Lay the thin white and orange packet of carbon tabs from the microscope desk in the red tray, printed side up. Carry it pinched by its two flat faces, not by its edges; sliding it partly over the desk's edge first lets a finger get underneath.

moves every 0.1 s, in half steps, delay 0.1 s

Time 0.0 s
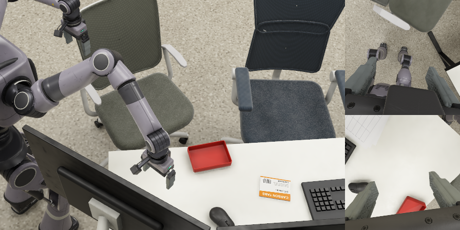C552 R500829437500600500424500566094e460747490 L417813574500600501576501435094e355767608

hold
R500500500500498500500
R504498502498492500500
R508496506498484500500
R512496511496472500500
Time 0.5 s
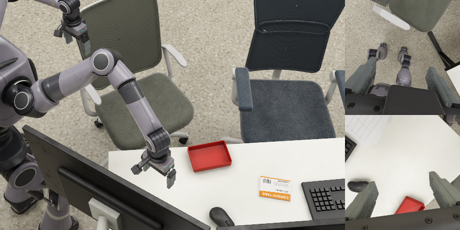C552 R501829437500600499420501561094e460746490 L417813574500600501576501435094e355767608

R517494515494460500500
R523490519492450502500
R527486523488440501500
R531486527486430501500
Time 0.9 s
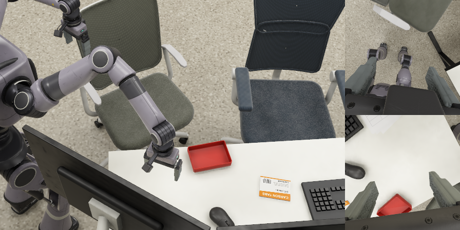C552 R506827441501600493404503527094e458745494 L417813574500600501576501435094e355767608

R535482532486422501500
R538480536484416503500
R542476542482410505500
R546474546480406507500
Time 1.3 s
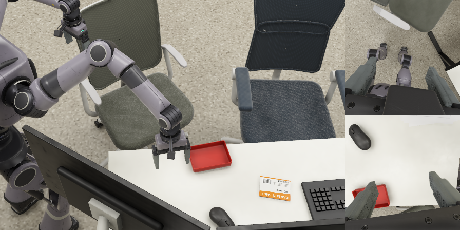C552 R514823450506598482407499463094e456743499 L417813574500600501576501435094e355767608

R548472548478404507500
R548470552476402507500
R547466558474402507500
R545466560470404509500
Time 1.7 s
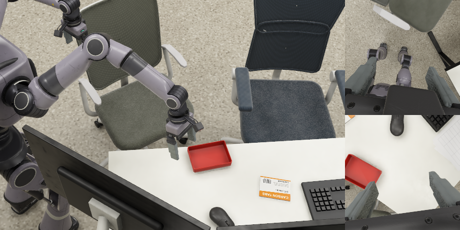C552 R524816462518595473457483411094e452741505 L417813574500600501576501435094e355767608

R543466562470408509500e483496531
R541466562470414509500
R537468562468420508500
R531468560470426509500
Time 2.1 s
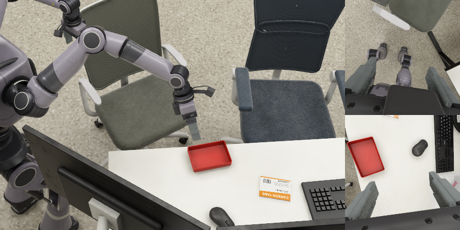C552 R533809475532589467522459411094e448740511 L417813574500600501576501435094e355766608

R527470555472434507500
R524474551474442505500
R520478545478452505500
R514482537482462503500e489502516
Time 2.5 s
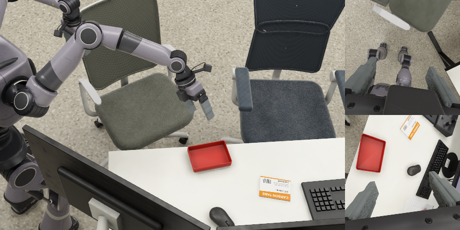C552 R538803487543584467559446440094e445739514 L417813574500600501576501435094e355766608

R509488524486472501500
R505492516492484502500
R504496508496494500500
hold
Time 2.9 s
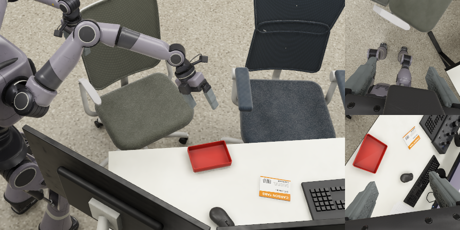C552 R540801491547582467567442453094e444739516 L417813574500600501576501435094e355767608

R500500498500500500500
R500500498
hold
R500504500 L500502500
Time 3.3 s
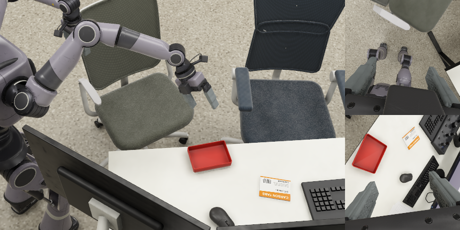C552 R540801491547582467567442453094e444739516 L417813574500600501576501435094e355767608

R500510500e500508498 L500510500e500510500
R500520500e500520498 L500520500e500520500
R500528500e500530500 L500528500e500530500
R500536500e500536500 L500536500e500536500
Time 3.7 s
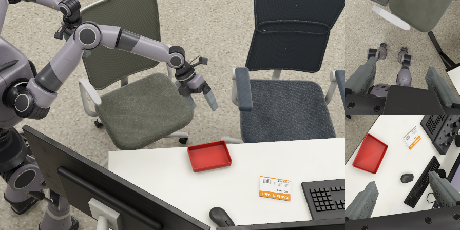C552 R540805491547582467567443453094e444743516 L417817574500600501576501435094e355771608

R500544500e502542500 L500544500e500542500
R500552500e502546502 L500552500e500546502
R500550500e502544502 L500550500e500546502
R500542500e500540500 L500542500e500542500
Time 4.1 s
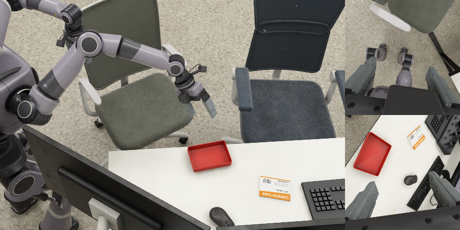C552 R540816491547582467567442453094e444753516 L417828574500600501576501435094e355781608

R500538500e500540500 L500538500e500540500
R500540500e500540500 L500540500e500540500
R500538500e500540500 L500540500e500538500
R500540500e500540500 L500540500e500540500
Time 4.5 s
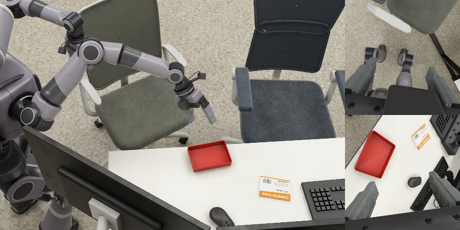C552 R540825491547582467567442453094e444762516 L417836574500600501576501435094e355789608

R500538500e500540500 L500538500e500540500
R500540500e500540500 L500540500e500540500
R500540500e500540500 L500538500e500540500
R500540500e500540500 L500540500e500540500
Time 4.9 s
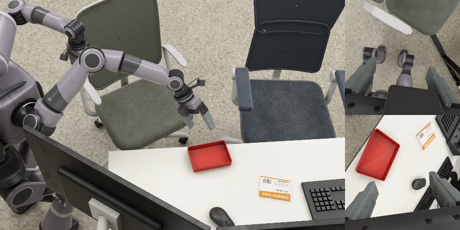C552 R540834491547582467567442453094e444771516 L417845574500600501576501435094e355798608

R500542500e500540500 L500542500e500540500
R500540500e500540500 L500540500e500540500
R500540500e500540500 L500538500e500540500
R500538500e500540500 L500540500e500540500
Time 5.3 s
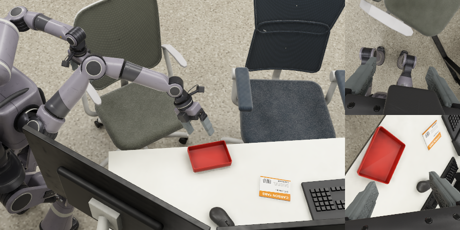C552 R540843491547582467567442453094e444780516 L417854574500600501576501435094e355807608

R500538502e500540500 L500540500e500540500
R500540500e500540500 L500540500e500540500
R500540500e500540500 L500538500e500538500
R500540500e500540500 L500540500e500540500
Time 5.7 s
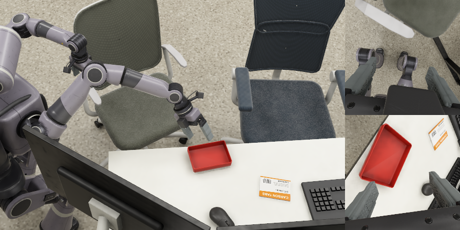C552 R540852491547582467567442453094e444789516 L417863574500600501576501435094e355816608

R500540500e500540500 L500540500e500540500
R500538500e500538500 L500538500e500540500
R500532500e498536498 L500532500e500534498
R500522500e498532498 L500524500e500530498
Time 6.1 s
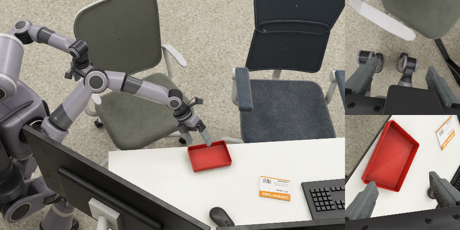C552 R540860491547582467567442453094e444797516 L417871574500600501576501435094e355825608

R500512500e498520498 L500514500
R500504500
L500500500
hold
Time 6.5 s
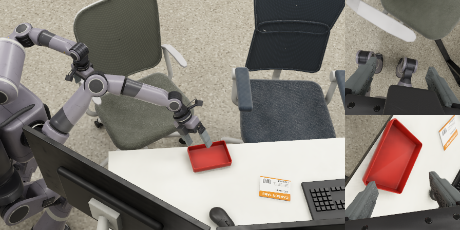C552 R540861491547582467567442453094e444800516 L417873574500600501576501435094e355827608

hold
R500506500500500500460 L490502504
R500510500500500500460 L476502509
R500514502500500500460 L457502516
R498520502 L441500519
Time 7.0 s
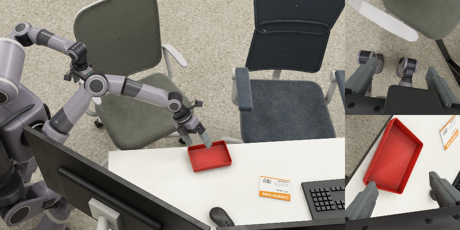C552 R540863491547582467567442453094e444800516 L414873575500600501576501435094e351827612

R498524502500500500460 L433500523
R500524502500500500460 L429502525
R500524502500500500460 L429502525
R498524502500500500486 L429500525
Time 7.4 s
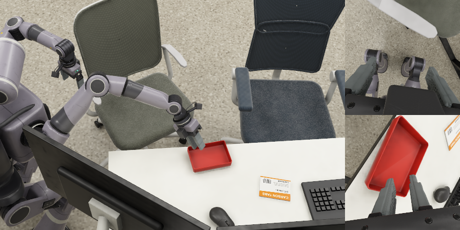C552 R540868491547582467567442453000e445802517 L399873580500600501576500435094e338828622

R498526502 L431500525
R500526502 L437502521
R500526502 L453502516
R500530500 L469500511
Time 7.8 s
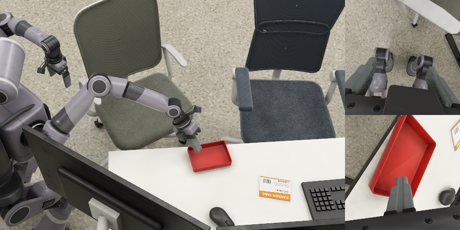C552 R539873492547582467567442453000e446805518 L384873585500600501576500435094e326829628

R502530502 L484500505
R504528504
R509520514
R515512523
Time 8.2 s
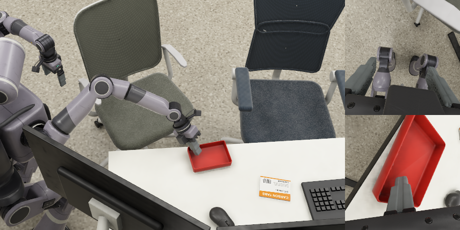C552 R540880492547582467567442453000e447808519 L381873586500600501576500435094e325829629

R522506535
R528502541
R526500541
R522498535
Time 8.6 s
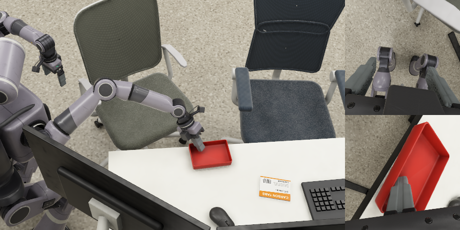C552 R545881500547582467567443453000e450815521 L381873586500600501576501435094e325829629

R517494527498500498500
R511488519496502496500
R503474512490504490500
R496462508485508483500
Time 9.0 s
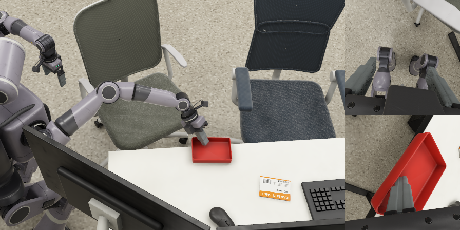C552 R548879506548580464565440453000e450818523 L381873586500600501576501435094e325829629

R481464517481510479500
R465476526479514479500
R452488536477516477500
R446498542475518477540
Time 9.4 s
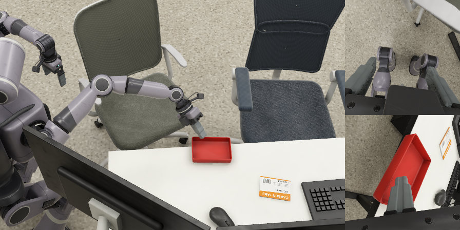C552 R542872510556565449550424458000e439824536 L381873586500600501576501435094e325829629

R450504540475518477540
R458506532475514477540
R473512521475510477540
R487516511473506475540
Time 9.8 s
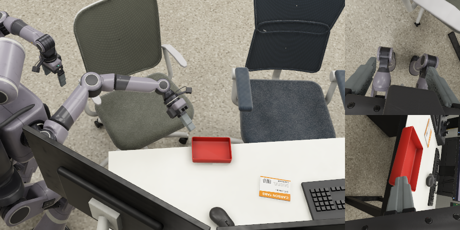C552 R532873518559543432531410469009e429839545 L381873586500600501576501435094e325829629

R496520504473504475535
R500522500473502475500
R502520498473502475500e504566490
R502520498475502477500
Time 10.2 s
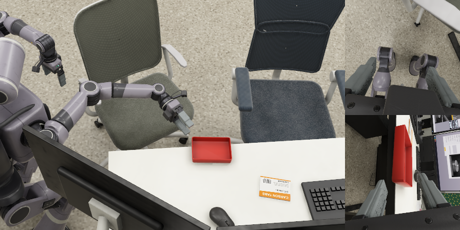C552 R531878519563517424512401488060e428855545 L381873586500600501576501435094e325829629

R500514500483502483500
R500508500488500489500
R500502498
R500502500
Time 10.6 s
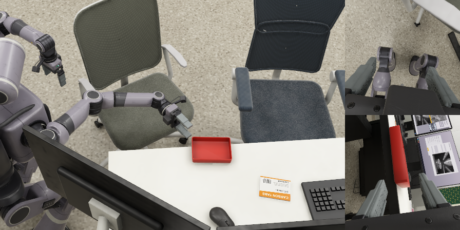C552 R531880518564500423500400500060e429862543 L381873586500600501576501435094e325829629

hold
R500500500500500500500
hold
R502502494500498500500
R505504488
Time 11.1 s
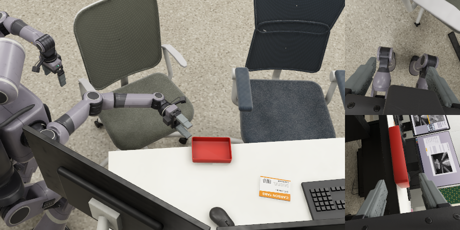C552 R531880518564500423500400500060e428862543 L381873586500600501576501435094e325829629

R509504480500494500500
R513504475500492500500
R513504475500494500500
R515504475
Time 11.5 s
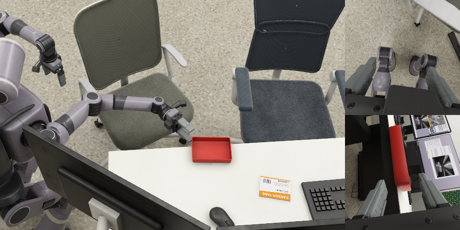C552 R534881513568500426500400500060e428863543 L381873586500600501576501435094e325829629

R517502479500498500500
R515500483
R511500486
R508500490
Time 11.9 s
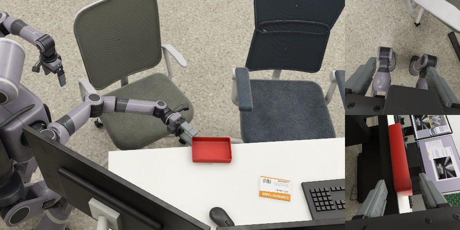C552 R537882509568500427500400500060e430864541 L381873586500600501576501435094e325829629

hold
hold
R500500502500500500460
R500500500500500500460
R500500500500500500460
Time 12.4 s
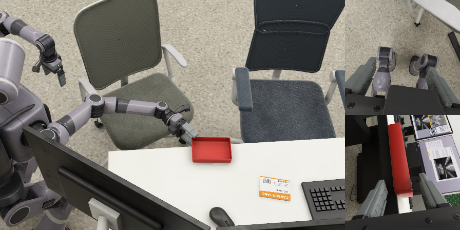C552 R538882509568500427500400500060e431864541 L381873586500600501576501435094e325829629

hold
hold
R500500500500500500464
hold
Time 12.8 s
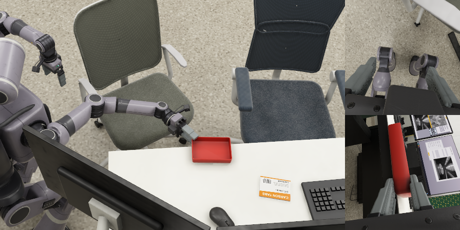C552 R538882509568500427500400500029e431864541 L381873586500600501576501435094e325829629

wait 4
R500494500
R500484500
R504466496500500500500
R512454493502498502500
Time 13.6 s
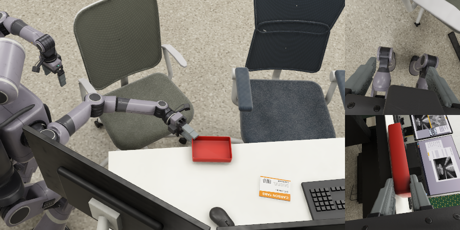C552 R538878508568501427500400500029e430862542 L381873586500600501576501435094e325829629

R531446483504496506500
R547444474508492508500
R564448463509488512500
R572456455509486514500 L500500500
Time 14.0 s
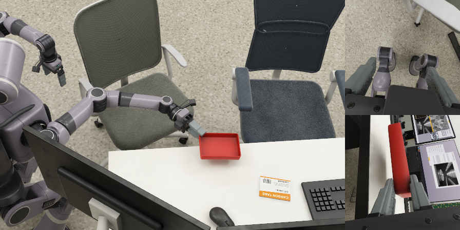C552 R548866503572510431508400494029e437851540 L381873586500600501576501435094e325829629

R578464450511484515500
R583472448511482517500
R581476444509482516500
R577480438509480514500
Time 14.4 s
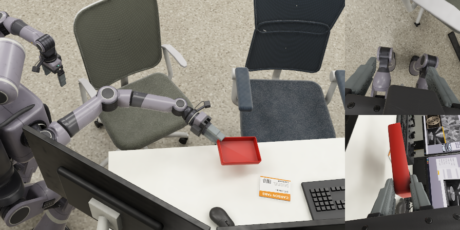C552 R566860492578525442522403488029e452837527 L381873586500600501576501435094e325829629

R571482433507478512500
R565484427506478510500
R554490422504478506500
R540498416502478502500
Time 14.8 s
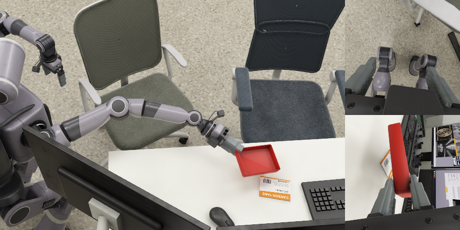C552 R580856476583534456532406487029e463829507 L381873586500600501576501435094e325829629

R524508411500478496500
R512516410498480494500
R512518424498482494500
R517516443498486496500
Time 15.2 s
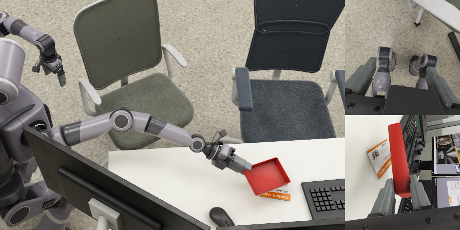C552 R585859457590531470530405493029e467825490 L381873586500600501576501435094e325829629

R522512467500490498500
R525508487500492500500
R520504495
R514500497500498500500
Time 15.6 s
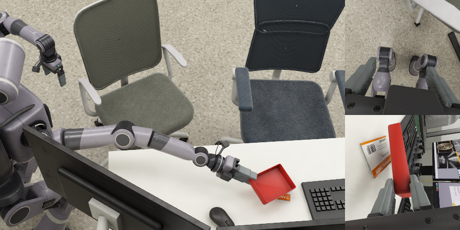C552 R590861452592531475530405495029e469831478 L381873586500600501576501435094e325829629

hold
hold
R500500500
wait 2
R502506500502498498500
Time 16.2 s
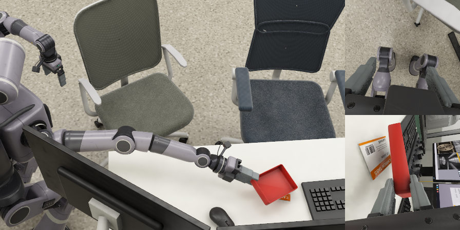C552 R590861452592531475531405495029e469833477 L381873586500600501576501435094e325829629

R504514500
R506522498500498498500
R506528500
R502528498500498500500
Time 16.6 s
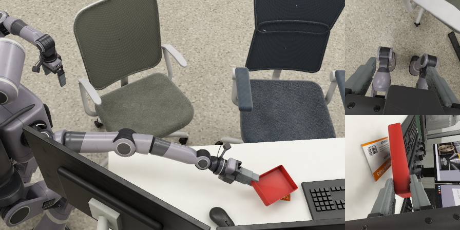C552 R591865452592530477530405494029e470838475 L381873586500600501576501435094e325829629

R500524500
R494516504
R484516505
R469512511500502506500
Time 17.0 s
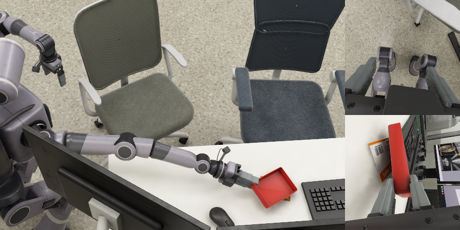C552 R591869452593528478528404495029e470837478 L381873586500600501576501435094e325829629

R457510512500506508500
R445508517500510508500
R437508521498516508500
R433508527496520510500e469474599
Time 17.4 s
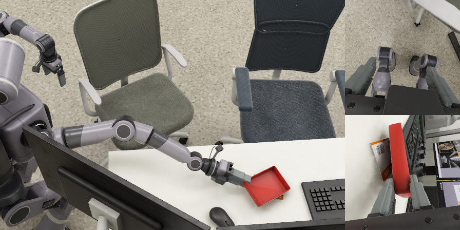C552 R581869456592528473527404494029e466828497 L381873586500600501576501435094e325829629

R428508531498522508500
R426508535498526508500
R428508539496528510500
R430508541498530508500
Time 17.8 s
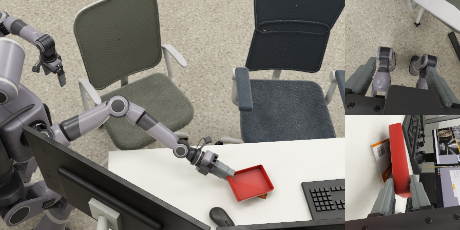C552 R566869463586528457527404492029e456832520 L381873586500600501576501435094e325829629

R432508541498532508500
R434508543498532508500
R432510541500528506500
R434510537502524506500
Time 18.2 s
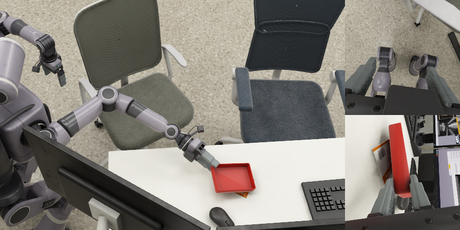C552 R551869472574527438526404489029e444844535 L381873586500600501576501435094e325829629

R438508531502522506500
R447510528502520506500
R457510522502516506500
R471508515502510506500
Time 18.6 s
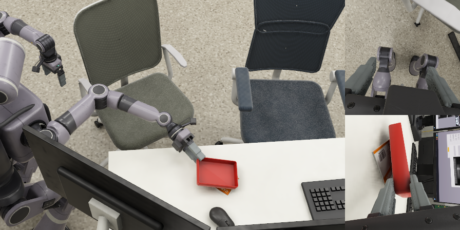C552 R539869479564527428524404485029e435849542 L381873586500600501576501435094e325829629

R482508509504508506500
hold
R496510502502502506500
hold
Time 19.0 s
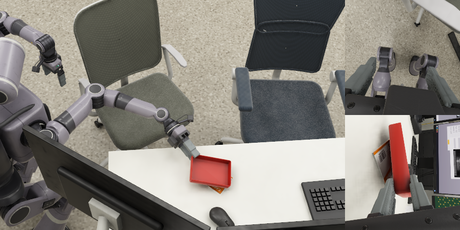C552 R536869480561527426523404484029e434850542 L381873586500600501576501435094e325829629

R498508500
hold
R494508504504504506500
R490508508502506506500
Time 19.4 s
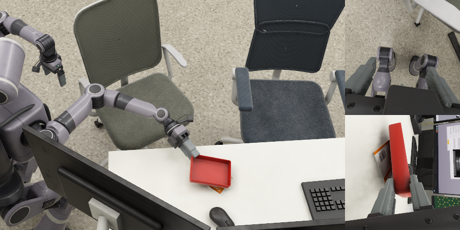C552 R536869480561527425523404484029e433850543 L381873586500600501576501435094e325829629

R481508517502510508500
R473508527502514508500
R464508536502520508500
R460508544502524508500
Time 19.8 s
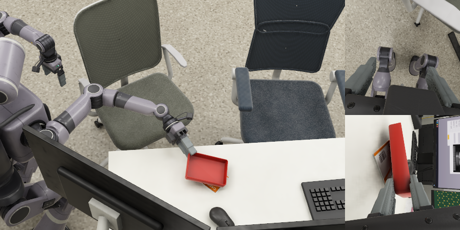C552 R531869485554527420523404483029e431852544 L381873586500600501576501435094e325829629

R456508552502528508500
R453508558504528506500
R451508560504528506500
R449508560506528506500
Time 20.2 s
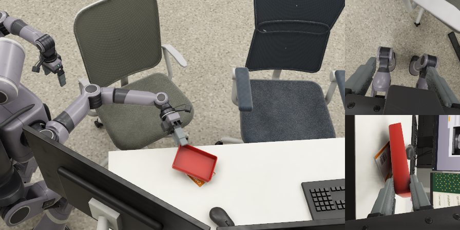C552 R521869496537526411520404480029e429853544 L381873586500600501576501435094e325829629

R451508562506528506500
R453508562506528506500
R459508558506526504500
R468508551508522504500
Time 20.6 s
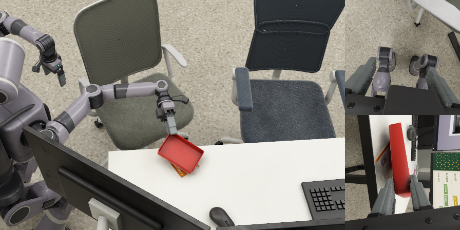C552 R511870510518526405516404477029e432852543 L381873586500600501576501435094e325829629

R476508539508516504500
R483506527508512506500
R489500518
R496490506506504504500
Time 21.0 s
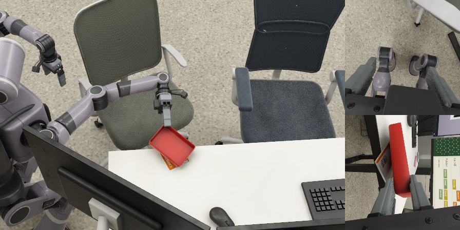C552 R507869517508526404514404475029e436850541 L381873586500600501576501435094e325829629

R500476500
R508462494502498500500
R523460489498488498500
R537466482496478498500e485486511
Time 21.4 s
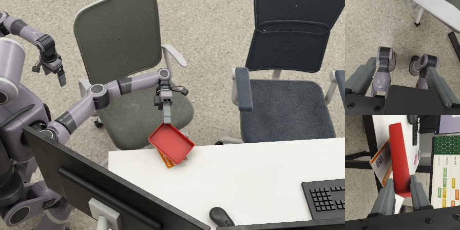C552 R508863517509529405515405472029e436847541 L381873586500600501576501435094e325829629

R551478474498470496500e481488515
R560488469498466496500 Le498498500
R564496467498464496500
R562502463498464494500
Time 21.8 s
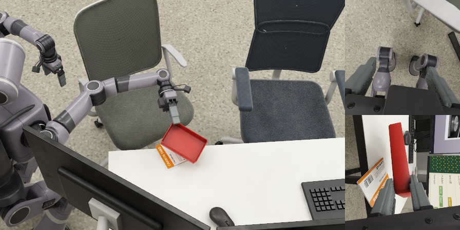C552 R520859511531528409518404477029e432845544 L382873586500600501576501435094e325828629

R558512461498462494500
R556516459498462496500
R550522458498464496500
R544528460498468496500
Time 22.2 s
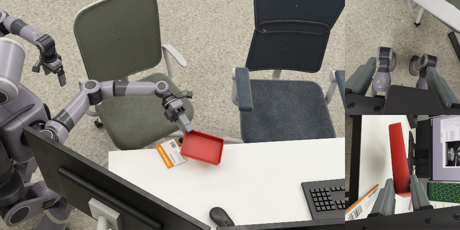C552 R533862502557526422520404482029e429847545 L381873586500600501576501435094e325829629

R531524469500476496500
R521514481500484496500
R510506490
hold
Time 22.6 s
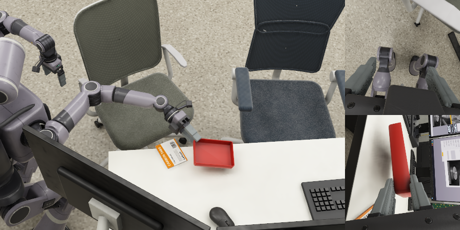C552 R539866496569525432520403486029e430849545 L381873586500600501576501435094e325829629

hold
hold
R500504500
R500508502
R500514502
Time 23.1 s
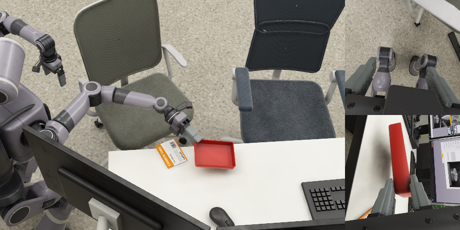C552 R539867496569525432521403486029e430849544 L381873586500600501576501435094e325829629

R498518500
R498516500
R500510502500502502529
hold
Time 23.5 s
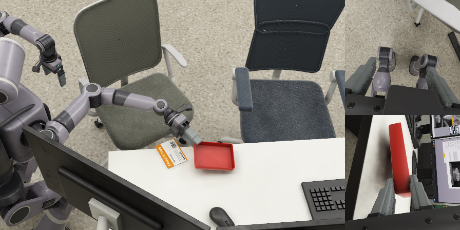C552 R539870496569525432521403486029e430851544 L381873586500600501576501435094e325829629

R500500500500500500500
hold
R500500500
hold
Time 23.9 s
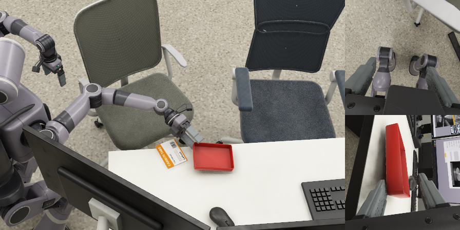C552 R539871496568525432521403485058e430851544 L381873586500600501576501435094e325829629

hold
R500504498504500504500
R502506496508500508500
R502508496515500515500
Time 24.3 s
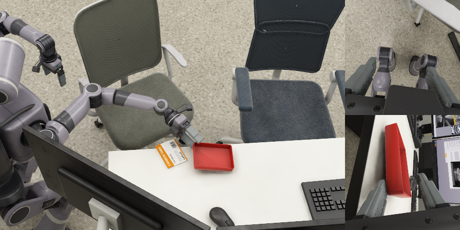C552 R539871496568528432523404484058e431849544 L381873586500600501576501435094e325829629

R502514496523500521500
R504516496527500525500
R504516496527500527500
R502516498527500525500
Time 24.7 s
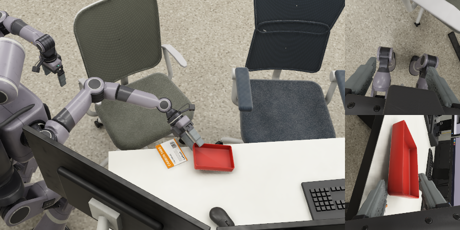C552 R540874495561550439538413468058e437834540 L381873586500600501576501435094e325829629

R500516498525500523500
R498514502519498519500
R496508506513498515500
R492502510508500508500
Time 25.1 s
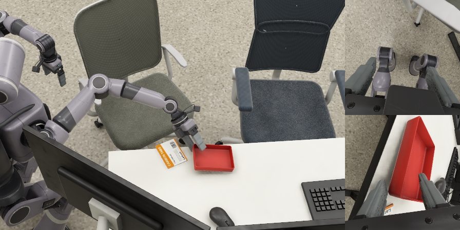C552 R540877495552568448552427455058e441825535 L381873586500600501576501435094e325829629

R488498509
R487492511
R487484513
R485470515
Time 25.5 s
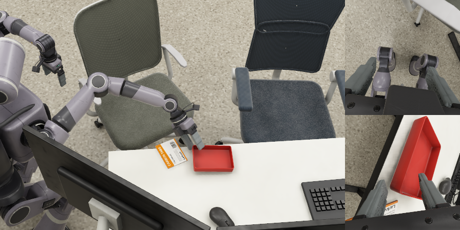C552 R537876498550571450553429454058e439823536 L381873586500600501576501435094e325829629

R485460515500500500482
R483458517498504498500
R477464519494510496500
R473480523490518494500
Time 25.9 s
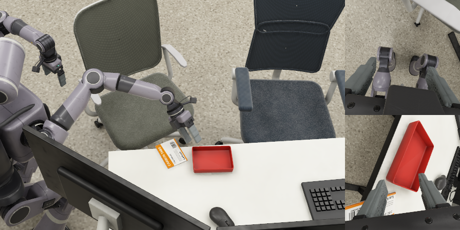C552 R533868502550569448551428453058e434821539 L381873586500600501576501435094e325829629

R469498525484524491500
R467510524480528489500
R465512526481530487500
R463512526481530487500
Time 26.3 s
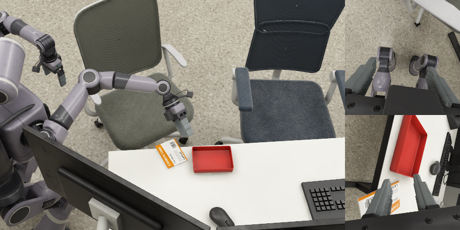C552 R526868507543559432537419454040e430832544 L381873586500600501576501435094e325829629

R463514528481530487500
R463514528483530487500
R463514526481530487500
R465516522479526487500
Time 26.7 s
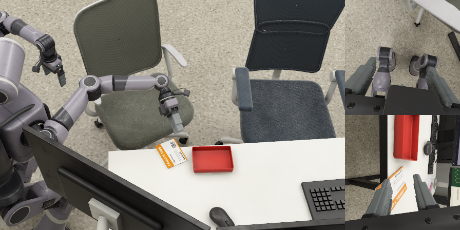C552 R518871513531544416518410460040e430843545 L381873586500600501576501435094e325829629

R467522516476520489500
R468530508472512491500
R472538499468506491500
R474542495466500490500
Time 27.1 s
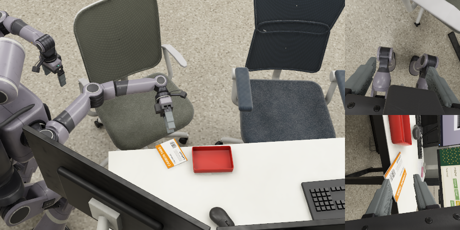C552 R510876516523524406506403477040e430855544 L381873586500600501576501435094e325829629

R476540495468498493500
R482528497476498495500
R490518498484498497500
R494510498
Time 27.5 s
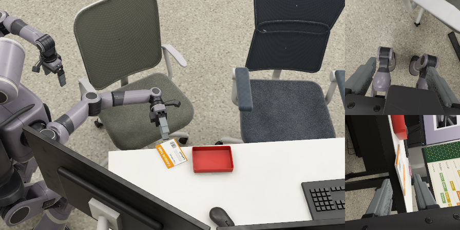C552 R506884515525502403500400498040e427865543 L381873586500600501576501435094e325829629

R498504500498500500500
hold
hold
R502500492
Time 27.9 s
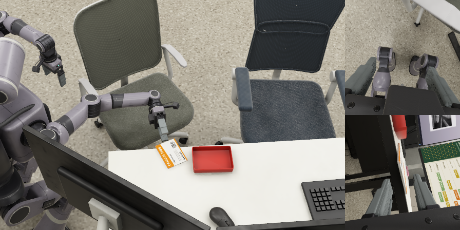C552 R505884515525500403500400500040e426866543 L381873586500600501576501435094e325829629

R507500484
R509502476
R511502471
R509500468
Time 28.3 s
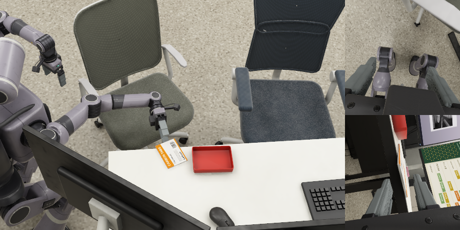C552 R507885511525500403500400500040e427867542 L381873586500600501576501435094e325829629

R507500470
R505500478
R503500486
R502500494
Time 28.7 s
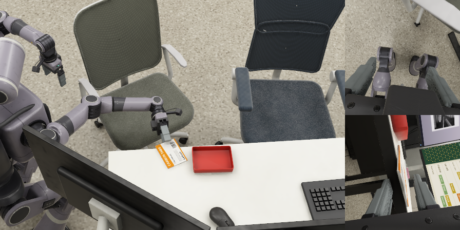C552 R508884505525500403500400500040e426867542 L381873586500600501576501435094e325829629

hold
hold
R500500500500500500460
hold
hold
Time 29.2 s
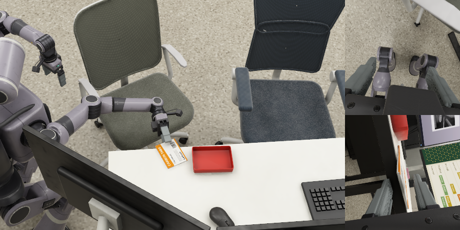C552 R509885505525500403500400500040e427867542 L381873586500600501576501435094e325829629

hold
hold
hold
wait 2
R500488500
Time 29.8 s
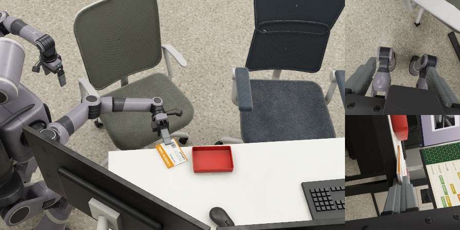C552 R509885505525500403500400500004e427867542 L381873586500600501576501435094e325829629

R502472498
R508454492500496502500e495470514
R519442487502492502500e493466514
R535444476504484504500e493468512
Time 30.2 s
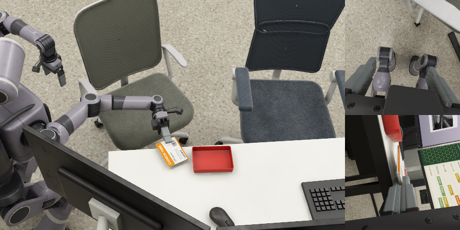C552 R510877503527501404501400500004e426862544 L381873586500600501576501435094e325829629

R554454466504474508500e500476508
R562462463505468512500e502476506
R564466461505464512500e502470506
R558476467506464510500
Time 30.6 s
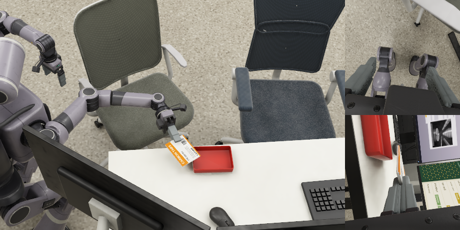C552 R522867496545507411508400496004e426856546 L381873586500600501576501435094e325829629

R547484476507464512500
R537490484507462512500
R531496489507462512500
R528500491507464512500
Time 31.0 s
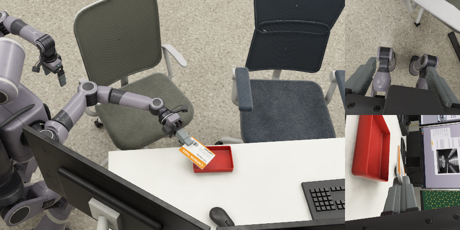C552 R532864491567516427518402495004e425847547 L381873586500600501576501435094e325829629

R526500491507466512500
R524500491507464512500
R524498491507464512500
R524498491507464512500
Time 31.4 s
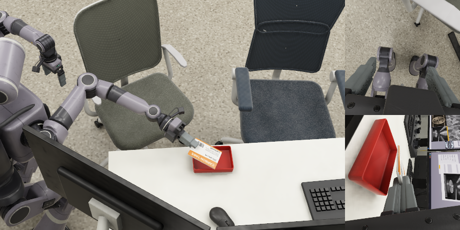C552 R538864489582527449529404496004e429829544 L381873586500600501576501435094e325829629

R524500493507464512500
R522500495507466512500
R520498495508468510500
R514498497506476508500
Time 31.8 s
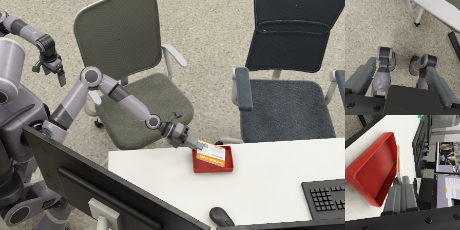C552 R543863488589537473538408500004e438808529 L381873586500600501576501435094e325829629

R508500498504484504500
R504498500502492502500
R502500498
hold
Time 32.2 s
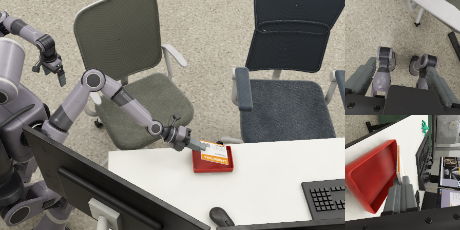C552 R545863487590540483541409502004e440802523 L381873586500600501576501435094e325829629

hold
R502504500
R504510500
R506518500
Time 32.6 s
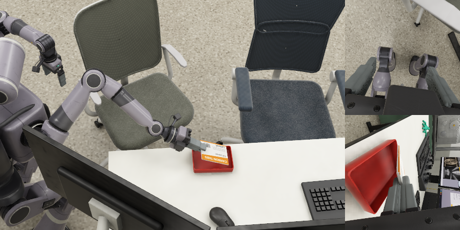C552 R545864487590540483541409502004e440804523 L381873586500600501576501435094e325829629

R508522498
R510524498
R508524498
R508522502
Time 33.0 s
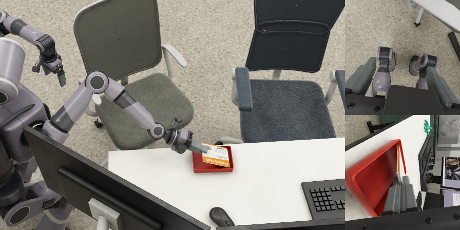C552 R547869487590540483541409502004e443808524 L381873586500600501576501435094e325829629

R508520502
R504516500
R502510500
R502504500
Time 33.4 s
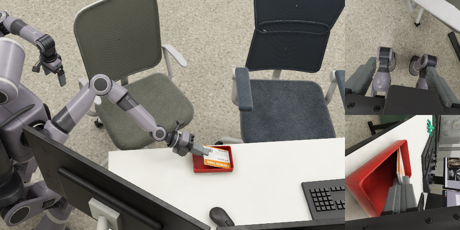C552 R548873487590540483541409502004e445812525 L381873586500600501576501435094e325829629

hold
hold
R500502500500500500526
hold
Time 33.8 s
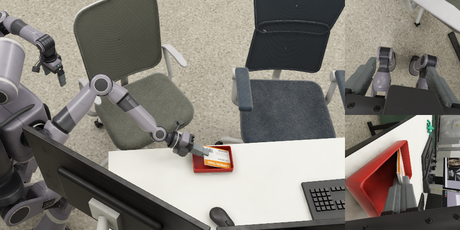C552 R548873487590539483540408501004e445812525 L381873586500600501576501435094e325829629

hold
hold
hold
hold
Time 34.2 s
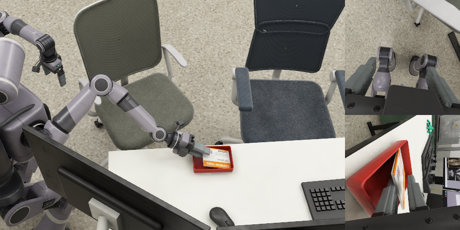C552 R548873487590540483540409502030e445812525 L381873586500600501576501435094e325829629

R500500500500500502500
R500502500500500506500
R500504498501500512500
R500510498505500520500
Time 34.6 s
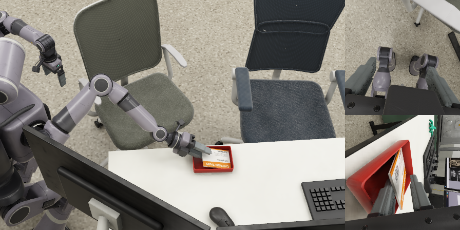C552 R548874487588544483545411501030e446809522 L381873586500600501576501435094e325829629

R498514500507500528500
R498514502506500532500
R498514502506498532500
R498514500506498534500
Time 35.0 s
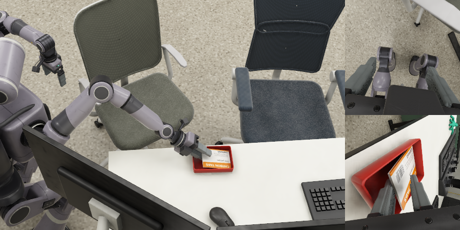C552 R548877487576564485564423497030e449798504 L381873586500600501576501435094e325829629

R498512500506500534500
R498510500506500532500e520500423
R494510500507500528500e516510461
R490508502505500522500e509508484
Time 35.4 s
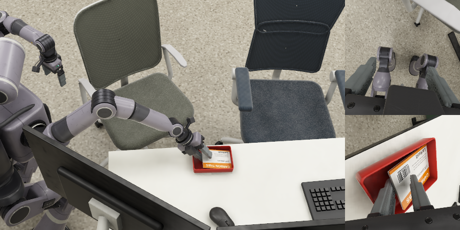C552 R547879487558581489581441494030e453797488 L381873586500600501576501435094e324829629

R488504503503500514500e502502494
R486500503
R486496501
R486488501
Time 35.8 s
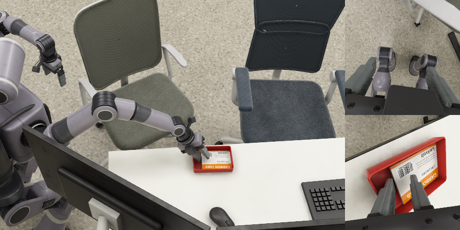C552 R544879488553584490584446493030e453796488 L381873586500600501576501435094e325829629

R484482501
R480472501498500500500
R472460501496498498500
R460446496492498492500
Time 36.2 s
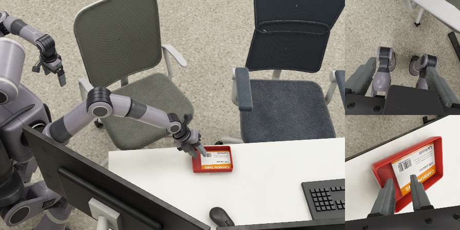C552 R540873488554584489584446495030e447790488 L381873586500600501576501435094e325829629

R450436492489498487540
R442428489487498487540
R438426489487498487540
R440424495490498492540
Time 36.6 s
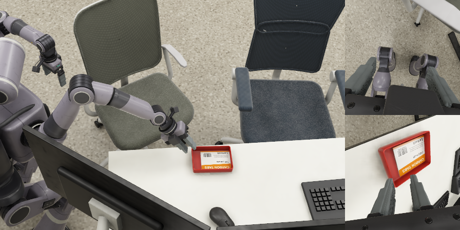C552 R527857486562576483578437502030e430779494 L381873586500600501576501435094e325829629

R448430500496500496540
R462448500498500500540e446478503
R476468503500500502524e466488508
R488484503
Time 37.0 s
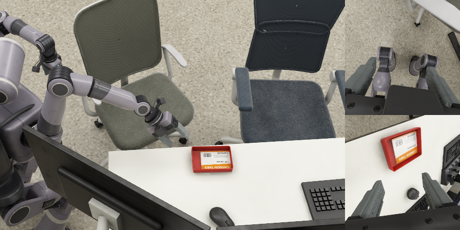C552 R519845486564575482577436503070e418774495 L381873586500600501576501435094e325829629

R496496500500500500500
hold
hold
hold
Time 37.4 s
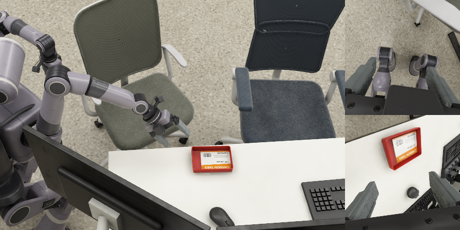C552 R518845486564575482577436503094e417773495 L381873586500600501576501435094e325829629

hold
hold
hold
hold
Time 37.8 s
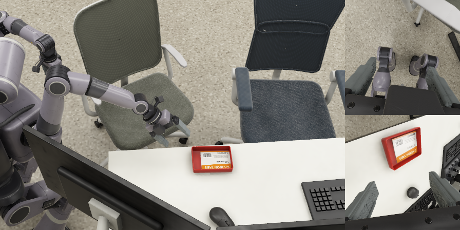C552 R518845486564575482577436503094e417773495 L381873586500600501576501435094e325829629

hold
hold
hold
hold
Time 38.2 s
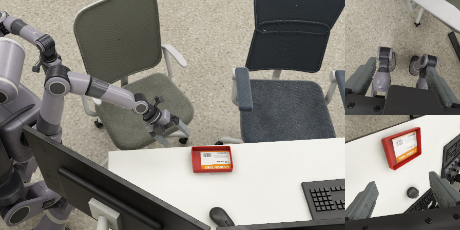C552 R518845486564575482577436503094e417773495 L381873586500600501576501435094e325829629

done
